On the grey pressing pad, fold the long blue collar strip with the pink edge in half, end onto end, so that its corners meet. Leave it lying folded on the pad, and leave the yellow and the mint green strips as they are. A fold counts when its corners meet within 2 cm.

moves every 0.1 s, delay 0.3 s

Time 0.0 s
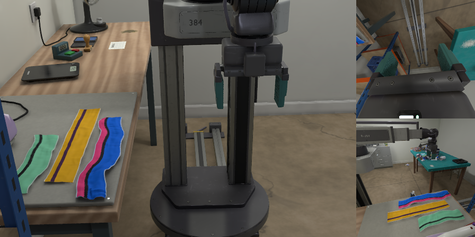C526 R529579429500600500600500501094e528530454

hold
B496500500
B487500500
B474500500
B461500500
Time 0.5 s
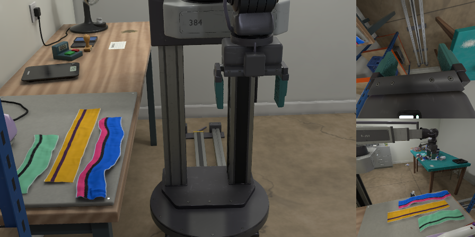C526 R529579429500600500600500501094e528530454

B450499500
B442499501
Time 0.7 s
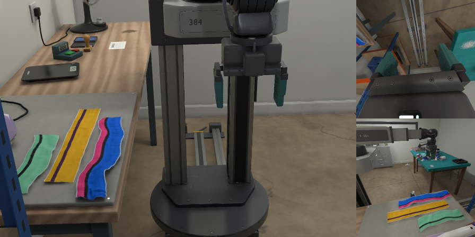C526 R529579432500600500600500501094e528530456

B436500501
B434500501
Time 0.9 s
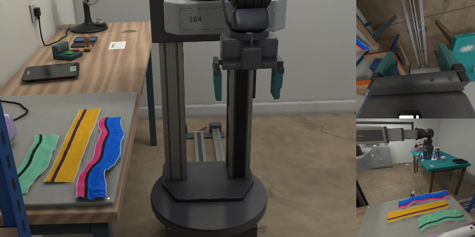C526 R529579438500600500600500501094e528530463

B434499500
B439499500
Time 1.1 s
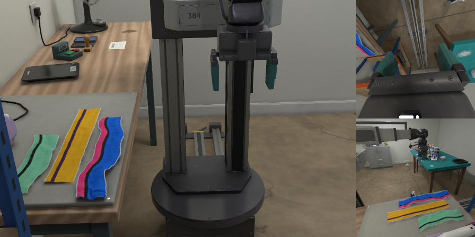C526 R529579454500600500600500501094e527530475

B445500500
B455500500
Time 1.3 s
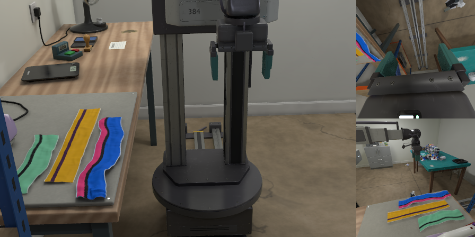C526 R529579468500600500600500501094e527530489

B465500500
B478500500
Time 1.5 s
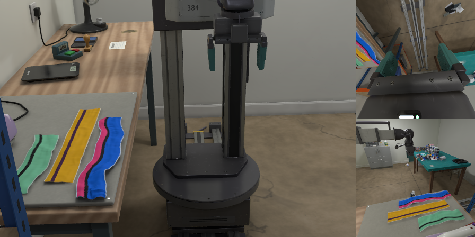C526 R529579481500600500600500501094e527530503

hold
hold
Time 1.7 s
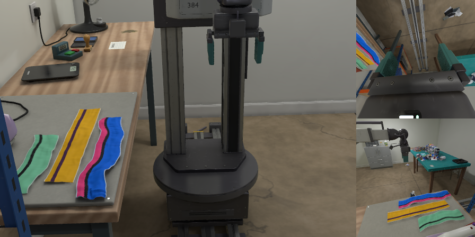C526 R529579490500600500600500501094e527530513

hold
hold
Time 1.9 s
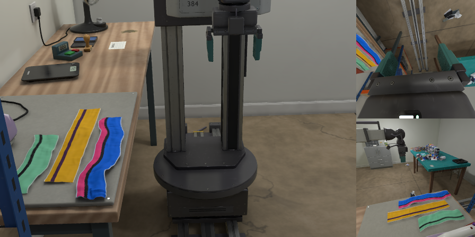C526 R529579494500600500600500501094e527530519

hold
hold
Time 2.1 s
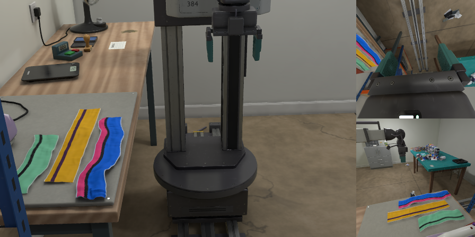C526 R529579493500600500600500501094e527530519

R494500494500497503460
R487500488500493507460
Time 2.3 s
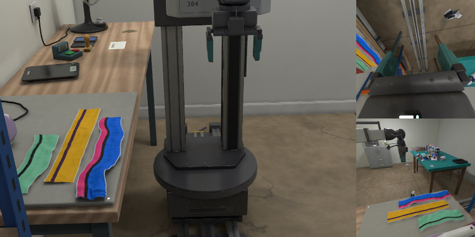C526 R529579493500600500600500501094e527530518

R479499480501488511460
R473498474502484514500
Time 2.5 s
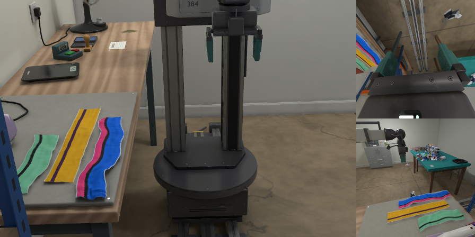C526 R529579493500600500600500501094e527530518

R468496469502482516460
R466494467503480517460
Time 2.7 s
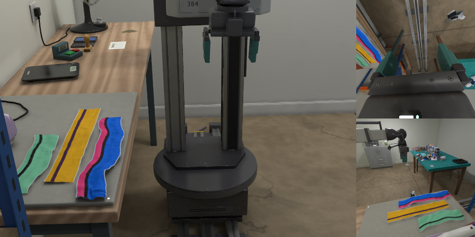C526 R526579492496600500600504505093e527530516

R464493466505480517464
R463491465507480517500
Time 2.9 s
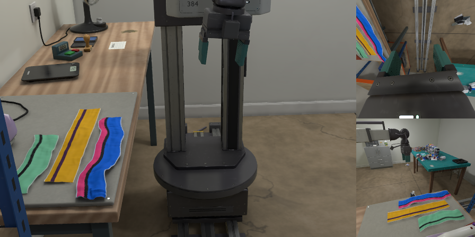C526 R519578485484599501597515519071e526530511

R463490464508480516500
R463489464508480516500
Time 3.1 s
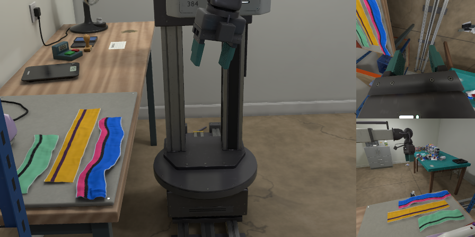C526 R512577479473596500591525533053e525530505

R462487463509480516500
R462487463511480516500
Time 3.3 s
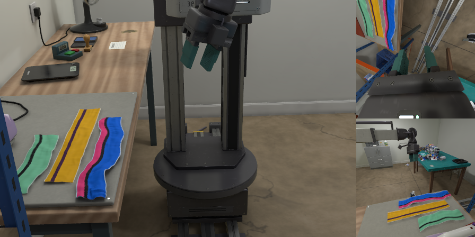C526 R505575472463593501583532546035e523530498

R462486462512480515500
R461486462513481515500
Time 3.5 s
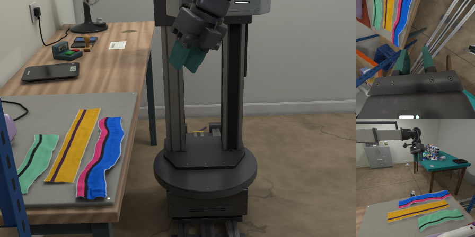C526 R497573465453588501572537559030e520530491

R460485461514481514500
R461485461515482513500
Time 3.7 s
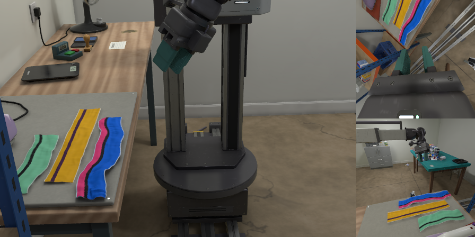C526 R490571458445583501559538571030e518530484

R460485460517482512500
R460486460517483512500
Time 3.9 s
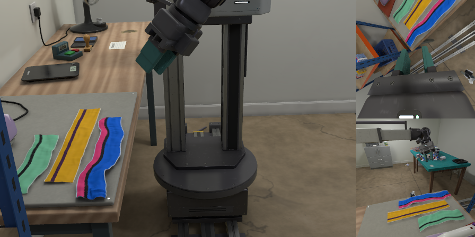C526 R481568451437577501545536582030e514530477

R462487461517484511500
R465488464516486509500
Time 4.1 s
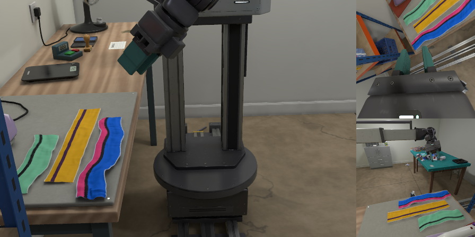C526 R473565443431572501532529590030e510530469

R471490470514488508500
R477493476511491506500
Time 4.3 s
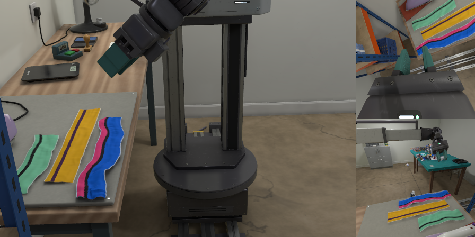C526 R465562435425567502519519596030e505530461

R485495485507494504500
R491497492
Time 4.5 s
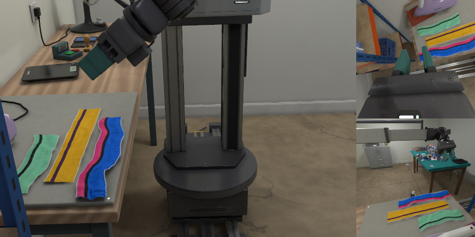C526 R458560429422562502510509599030e500530454

R497499497501498501500
hold
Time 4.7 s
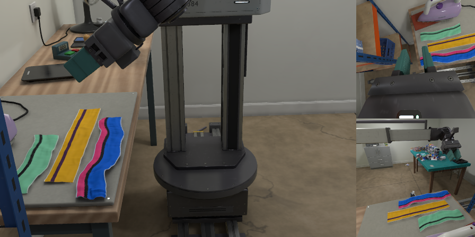C526 R454559425420560502504502600030e497530449

hold
hold
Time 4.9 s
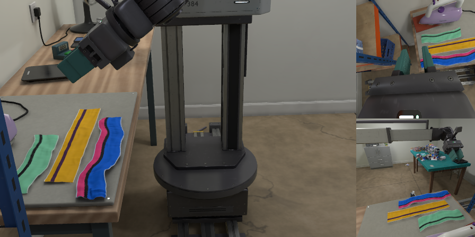C526 R452559423419559502502500600030e495530447

hold
hold
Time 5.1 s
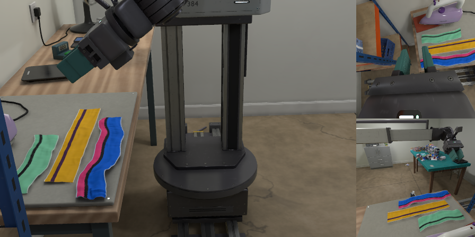C526 R452559423419559501501500600030e495530447

R500500499
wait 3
R501501500
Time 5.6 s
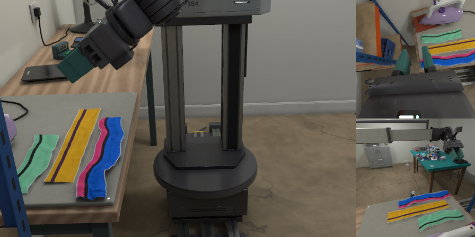C526 R452559423419559501501500600030e495530447

R501505500e501505500
R500511500e500511500
R500517500e500517500
R500522500e499521500
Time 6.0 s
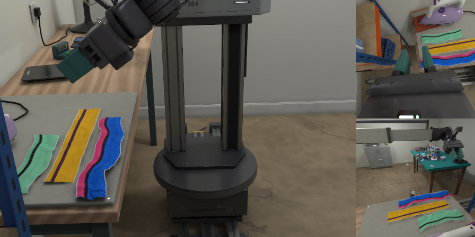C526 R453559423419559501501500600030e495530447

R500526500e499523500
R500531500e498524500
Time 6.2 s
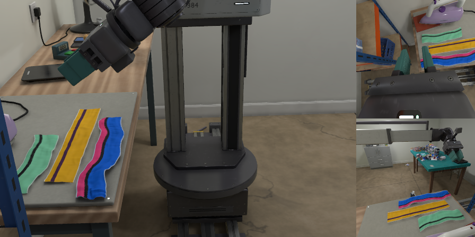C526 R453560423419559501501500600030e495532447

R500530500e498524500
R500529500e499524500
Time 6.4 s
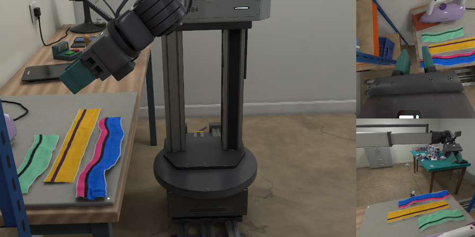C526 R453565423419559501501500600030e495536447

R500527500e499524500
R500528500e499524500
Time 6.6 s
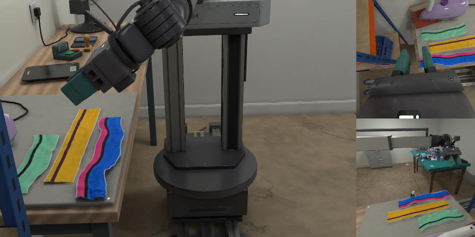C526 R453570423420560501501500600030e495541447

R500528500e499524500
R500528500e499524500
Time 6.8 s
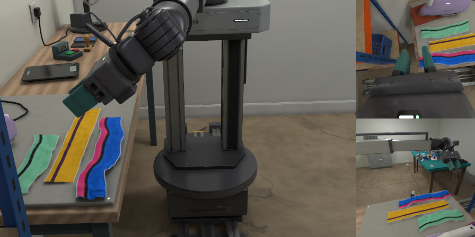C526 R453575423420560501501500600030e495546447

R500527500e500524499
R500528500e500524499
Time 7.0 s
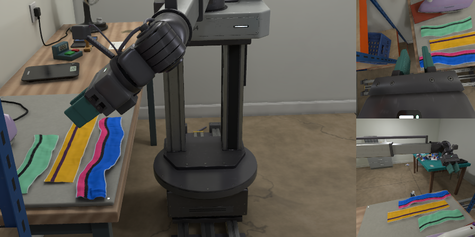C526 R453580423420560501501500600030e495551447

R500528500e500524499
R500528500e499524499
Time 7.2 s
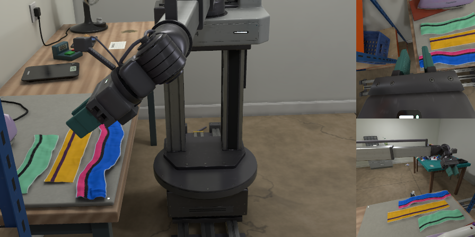C526 R453585423420560501501500600030e495556447

R500527500e500524499
R500528500e500524499
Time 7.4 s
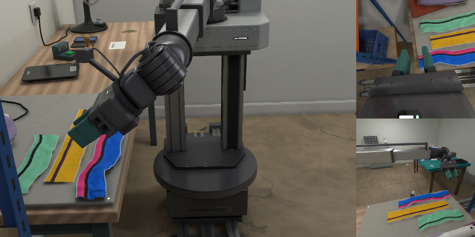C526 R453590423420560501501500600030e495561447

R500528500e500524499
R500528500e500524499
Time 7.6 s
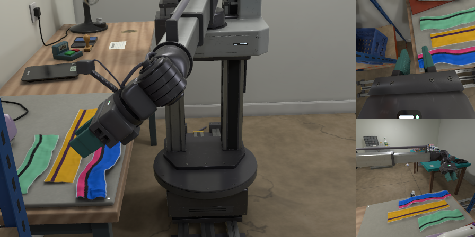C526 R453594423420560501501500600030e495566447

R500526500e500524499
R500522500e502524500
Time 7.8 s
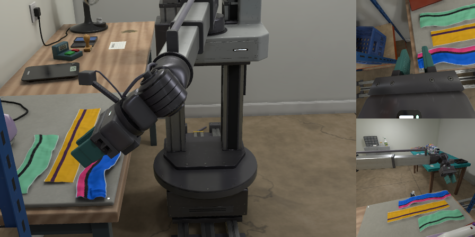C526 R453600423420560501501500600030e495571447

R500516500e502519500
R500509500e501511499
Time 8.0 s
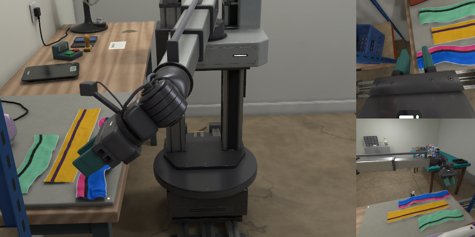C526 R453605423420560501501500600030e495576447

R500503500
hold
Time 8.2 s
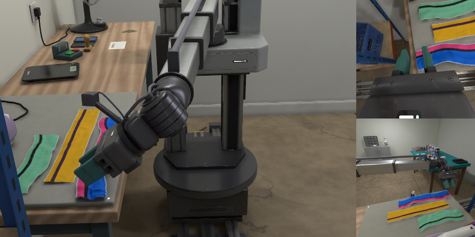C526 R453610423419559501501500600030e495581447

hold
hold
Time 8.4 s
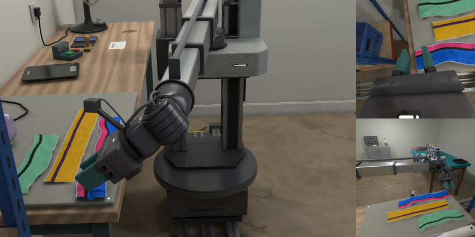C526 R453612423419559501501500600030e495584447

hold
hold
R499505500500500497500
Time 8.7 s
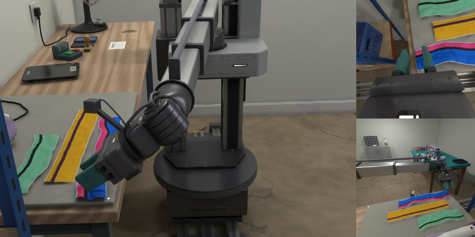C526 R453612423419559501501500600030e495584447

R499510501499501493500
R497515502499501489500
R497517504499501486500
R497516504499500487500
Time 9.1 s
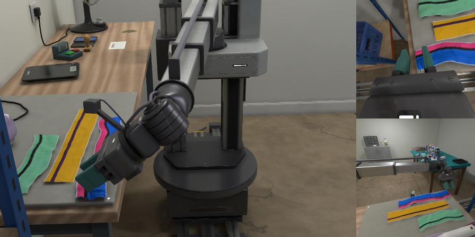C526 R453613423420560501501500600030e495584447

R499513503499500489500
R500509502500500493500
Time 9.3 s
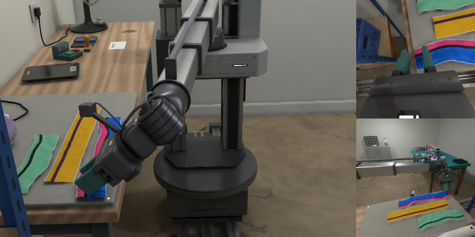C526 R452615423424565501502501600030e493584448

R499506502500500495500
hold
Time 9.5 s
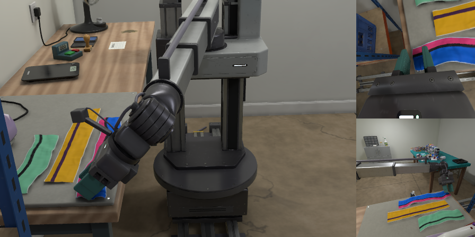C526 R451619424431572501503502600030e489584449

hold
hold
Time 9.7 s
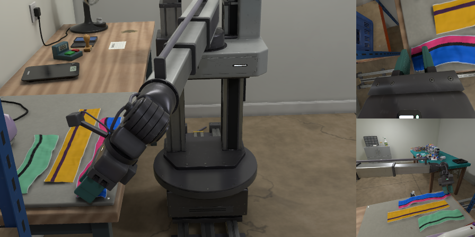C526 R451621425435576500503502600030e487584449

R499501501500500500470
hold
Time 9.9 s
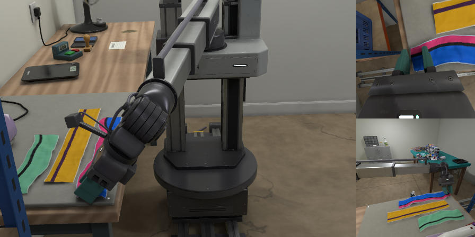C526 R451621425436577500502502600030e487584449

R499501501499500500500
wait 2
R499501499
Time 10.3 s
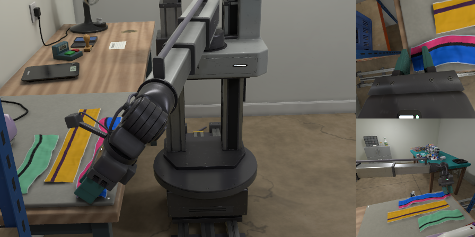C526 R452621425436577500502502600030e487584449

hold
hold
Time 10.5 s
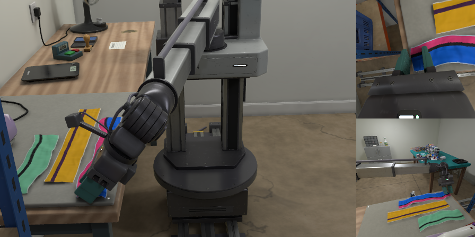C526 R452621425436577499502503600029e487584450

hold
hold
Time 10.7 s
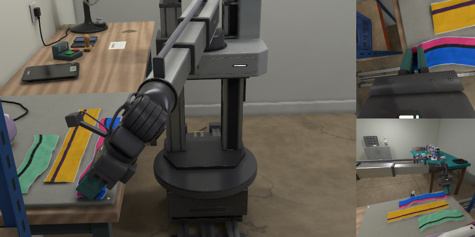C526 R451621426436577500502502600008e487584450

R500498499497500502500
R500494501495500505500
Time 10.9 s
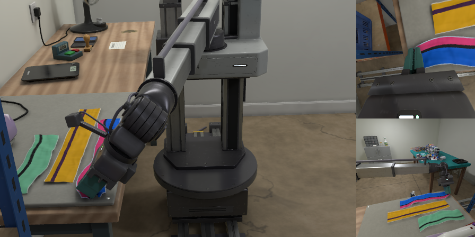C526 R451621426436577500502502600002e487584450

R500489505492501508500
R500486509489501510500
R500485513486501510500
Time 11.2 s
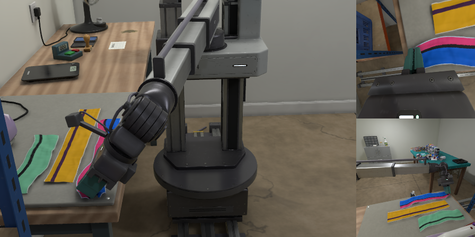C526 R451621425436577499502503600002e487584450

R500485518484501509500
R500486523482501507500
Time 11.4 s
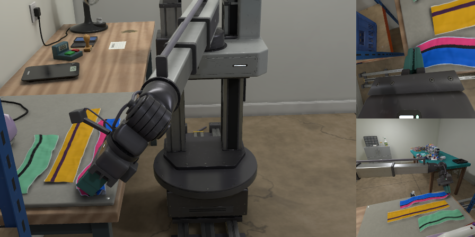C526 R451619426431573496502508600002e489584453

R499488528481501505500
R498489533481500502500
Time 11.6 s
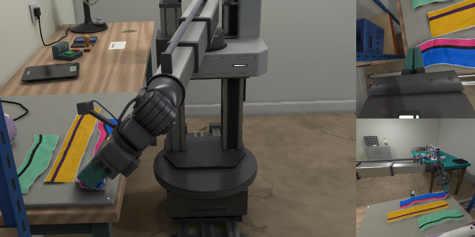C526 R452617428428568492502515599002e491584458

R497490538482499500500
R496492541484497499500
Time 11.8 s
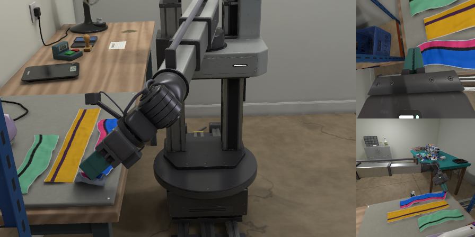C526 R452614433423561483502529596002e493584466

R496495542486497498500
R496497537490497497500
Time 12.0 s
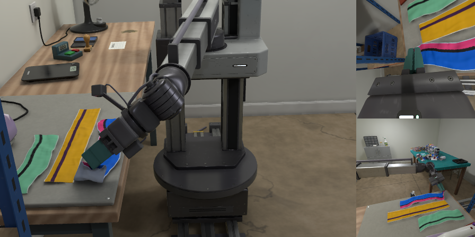C526 R452611439421557475501541591002e494584476

R497499528493497498500
R499500516
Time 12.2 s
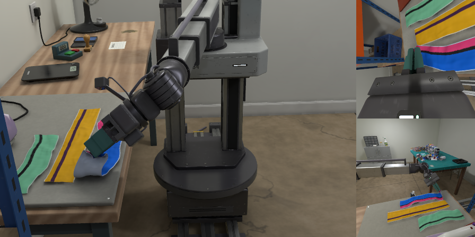C526 R451610447422554468500552586002e493584488

R500500506499499499500
hold
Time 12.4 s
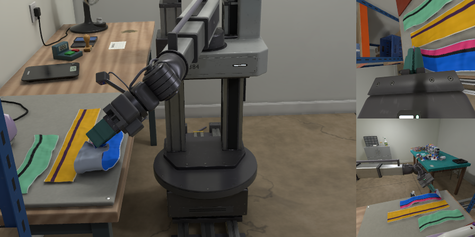C526 R451609455424552462499558581002e492584498

R499500500
hold
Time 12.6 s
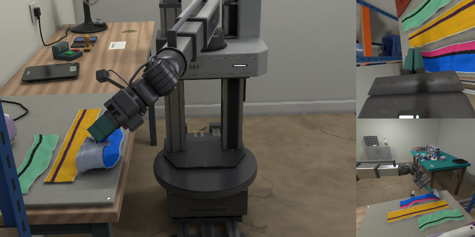C526 R450609459425552459498561580002e492584504

R499500506
R499500518
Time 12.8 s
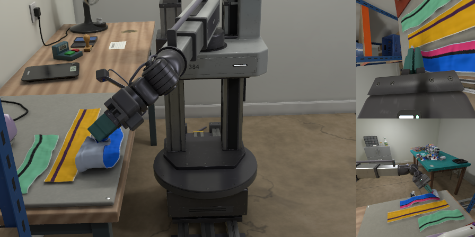C526 R451609459425552459498561580002e492583504

R497501532500499500500
R496501543500498499500
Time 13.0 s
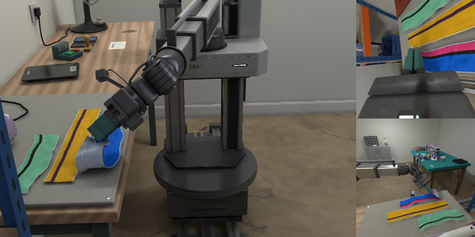C526 R450609459425552459498560580002e492584504

R496502549500498499500
R496502552500498498500
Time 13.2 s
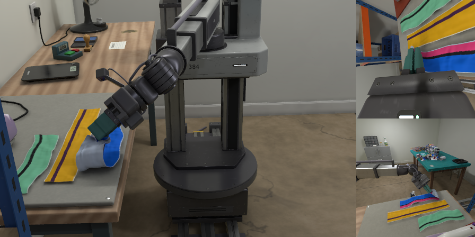C526 R450609461425552459498560580002e492584507

R495504552500497497500
R495506551500495495500
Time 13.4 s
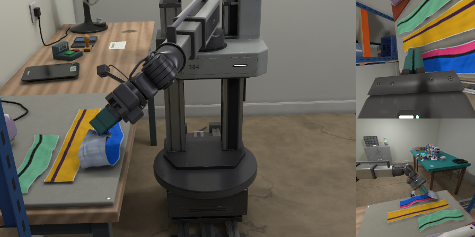C526 R450609470426552458497560580002e491584515

R496509545501493492500
R496512537501491489500
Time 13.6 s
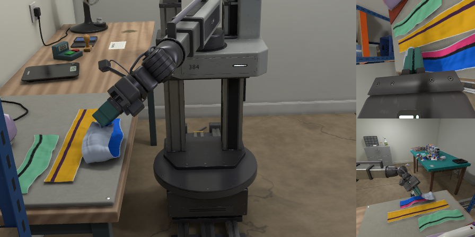C526 R449610481427553457497561579002e491584526

R496514529501490487500
R496514523501490487500
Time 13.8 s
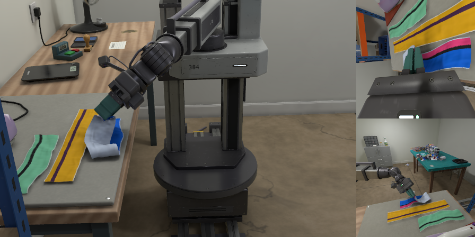C526 R449611491430555454496561579002e490584537

R497512516502491488500
R498509511501492490500
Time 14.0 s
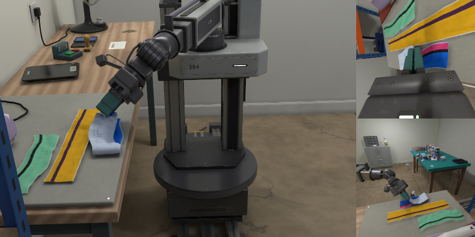C526 R448612497435559452496561579002e487584547

R499506508501494492500
R499504505500496495500
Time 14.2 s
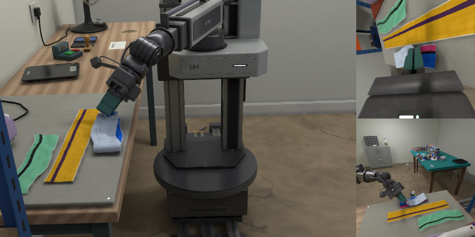C526 R447616504447566447496561579002e483584553

R499502503500497497500
hold
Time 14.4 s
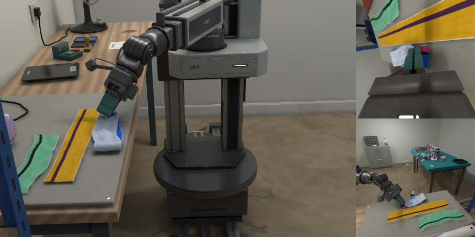C526 R447618506455570444495561579002e480584556

hold
hold
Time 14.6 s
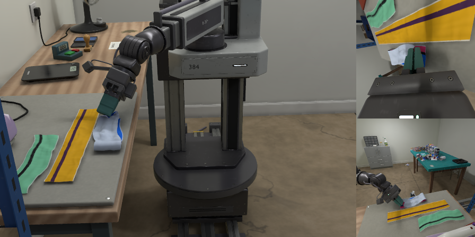C526 R447618507459571443495561579002e478584558

R500500500500500500514
hold
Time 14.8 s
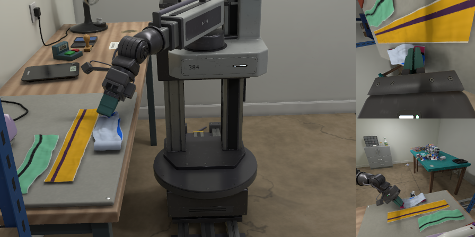C526 R447619508461572442495561579002e478584558

hold
hold
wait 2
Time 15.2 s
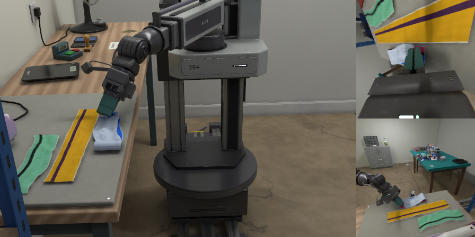C526 R447619508461572442495561579002e478584558

hold
hold
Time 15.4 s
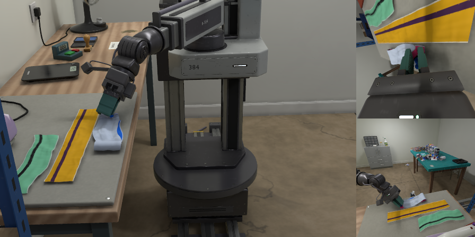C526 R447619508461572442495561579016e478584558

R500498506500503503500
R500495511501506507500
R501493514502508511500
R501491511503510514500
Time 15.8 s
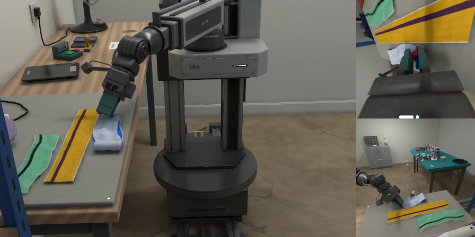C526 R447619508461572442495561579016e478584558

R501490507504510515500
R501489501505510516500
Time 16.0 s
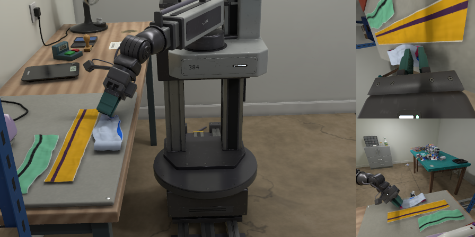C526 R447618509458571444495561579016e480584560

R502489497507509516500
R502489494508508515500
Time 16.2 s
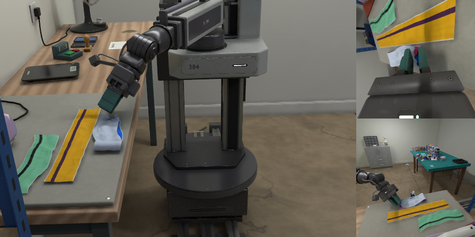C526 R447616513446567449495558581016e484584560

R502489492510507514500
R502491489513506513500
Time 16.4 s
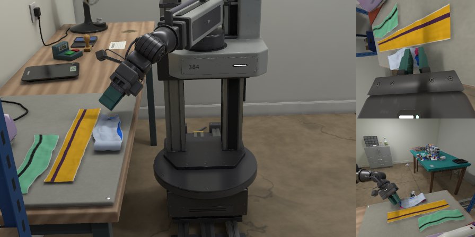C526 R447614513436563456495554584016e488584558

R503496484516504509500
R503501480518502505500
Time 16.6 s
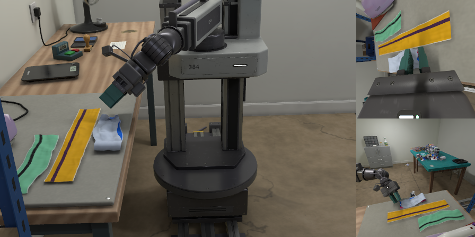C526 R448612512427558463495549587016e491584554

R502505479518500502500
R501507482519499499500
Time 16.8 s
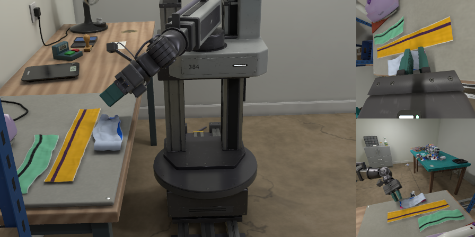C526 R448610511422555469494543590016e494584548

R500509487519499497500
R500510491519500495500
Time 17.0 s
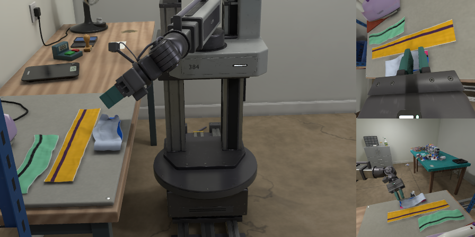C526 R449610506419554479495529596016e494584541

R499513494517500492500
R499514496515500490500
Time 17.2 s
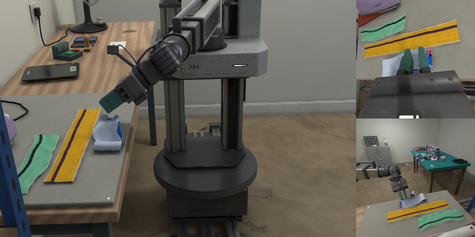C526 R449611503419557486494516599016e494584534

R498514498510501489500
R499513499505501489500
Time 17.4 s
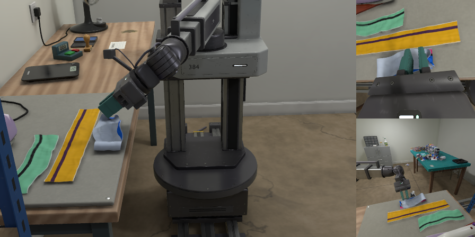C526 R449613501420560492494506600016e493584528

R499511500501501491500
R500507500500501494500
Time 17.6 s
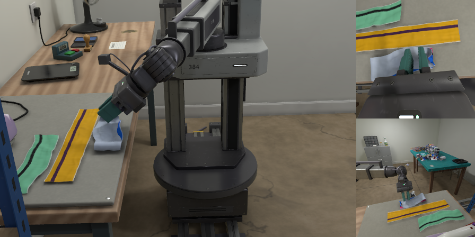C526 R448616500425566500494493600016e491584524

R500504500500500497500
hold
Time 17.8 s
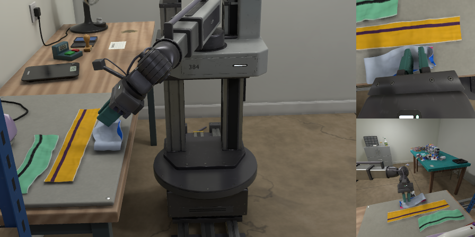C526 R448619499431572504494489599016e488584522

hold
hold
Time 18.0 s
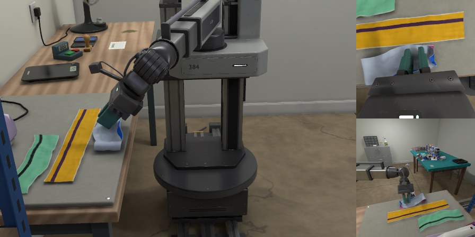C526 R448620499434575504495490599016e487584521

R499500504499500500540
R499500507498500500540
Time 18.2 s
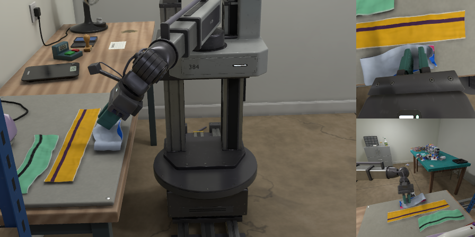C526 R448621499435576504494490599016e487584522

R499500510497500500540
R499500510497500500540
R499500510497500500540
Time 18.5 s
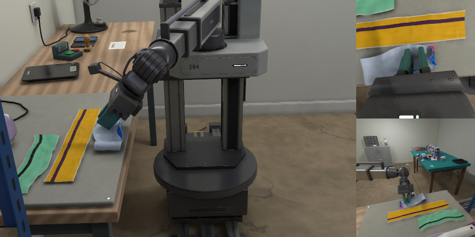C526 R448621500435576504494490599016e487584522

R499500508498500500500
R499500505
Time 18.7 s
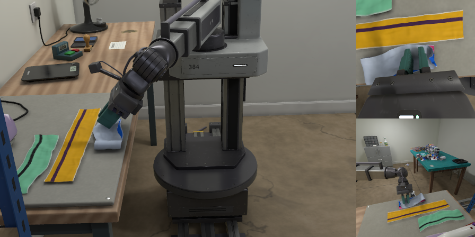C526 R448621502435576502494492600019e487584525

hold
hold
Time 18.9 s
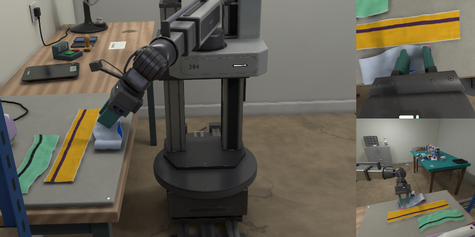C526 R448621503435576501494494600032e487584527

hold
hold
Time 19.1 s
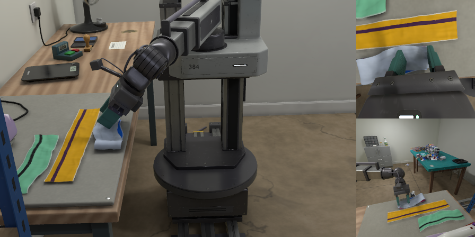C526 R448620505435576500494495600055e487584529

hold
R501496498499500504517
R502491498499500509500
R505484500499500513500
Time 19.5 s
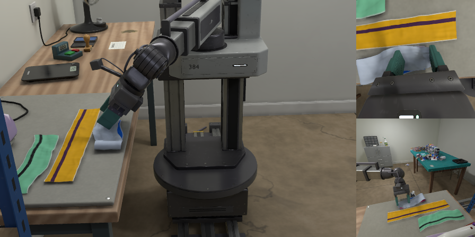C526 R448620505435576500494495600059e487584529

R508479501499499516500
R513476502498499517500
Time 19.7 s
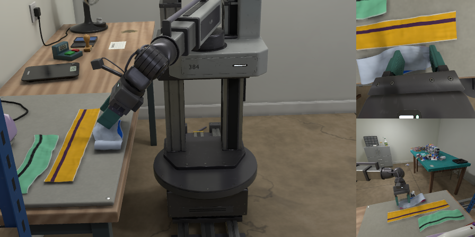C526 R448620505432574499494496600059e487584529

R520476503497499518500
R527479504496500515500
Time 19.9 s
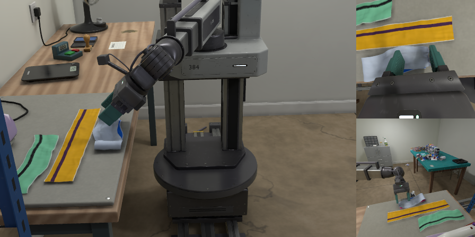C526 R449616505426567499495496600060e490584529

R531482505496500512500
R529488506497500508500
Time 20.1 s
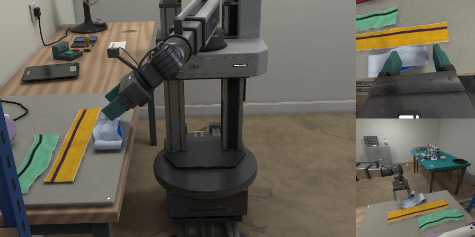C526 R452612505418558498494496600076e495584531

R522493505498500505500
R512497503499500502500
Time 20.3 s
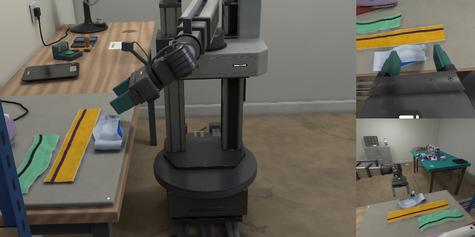C526 R458608506413549496495498600076e502584532

hold
hold
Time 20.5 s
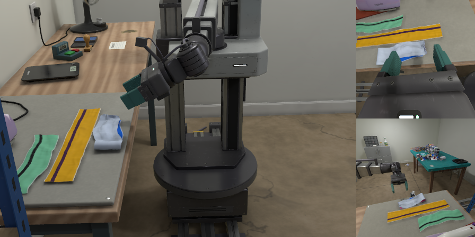C526 R463605507411545495494499600076e508584534

hold
hold
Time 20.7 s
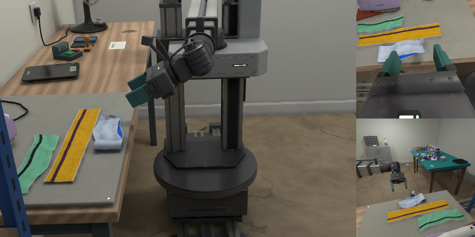C526 R465605507410544495494500600076e511584535

hold
hold
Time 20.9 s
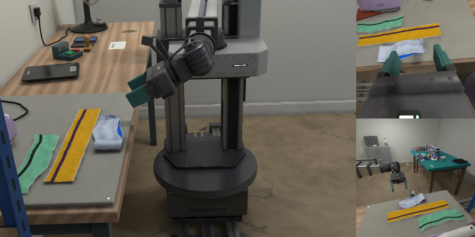C526 R465605507410544495494500600076e511584535

hold
hold
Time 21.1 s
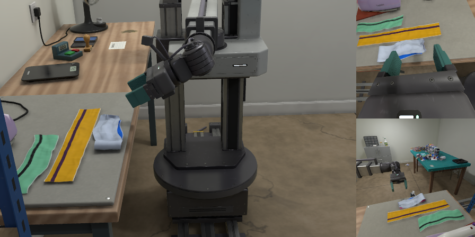C526 R465605507410544495494500600076e511584535

hold
hold
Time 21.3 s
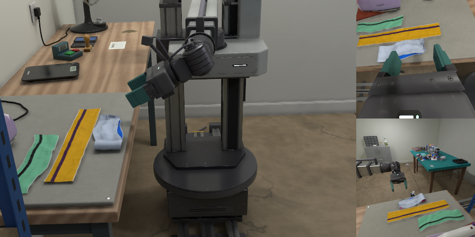C526 R465605507410544495494500600076e511584535

hold
hold
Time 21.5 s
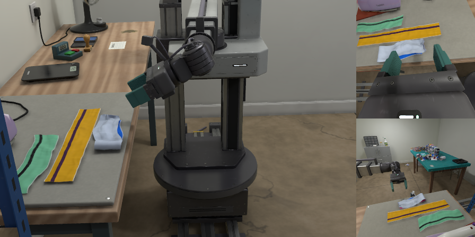C526 R465605507410544495494500600076e511584535

done
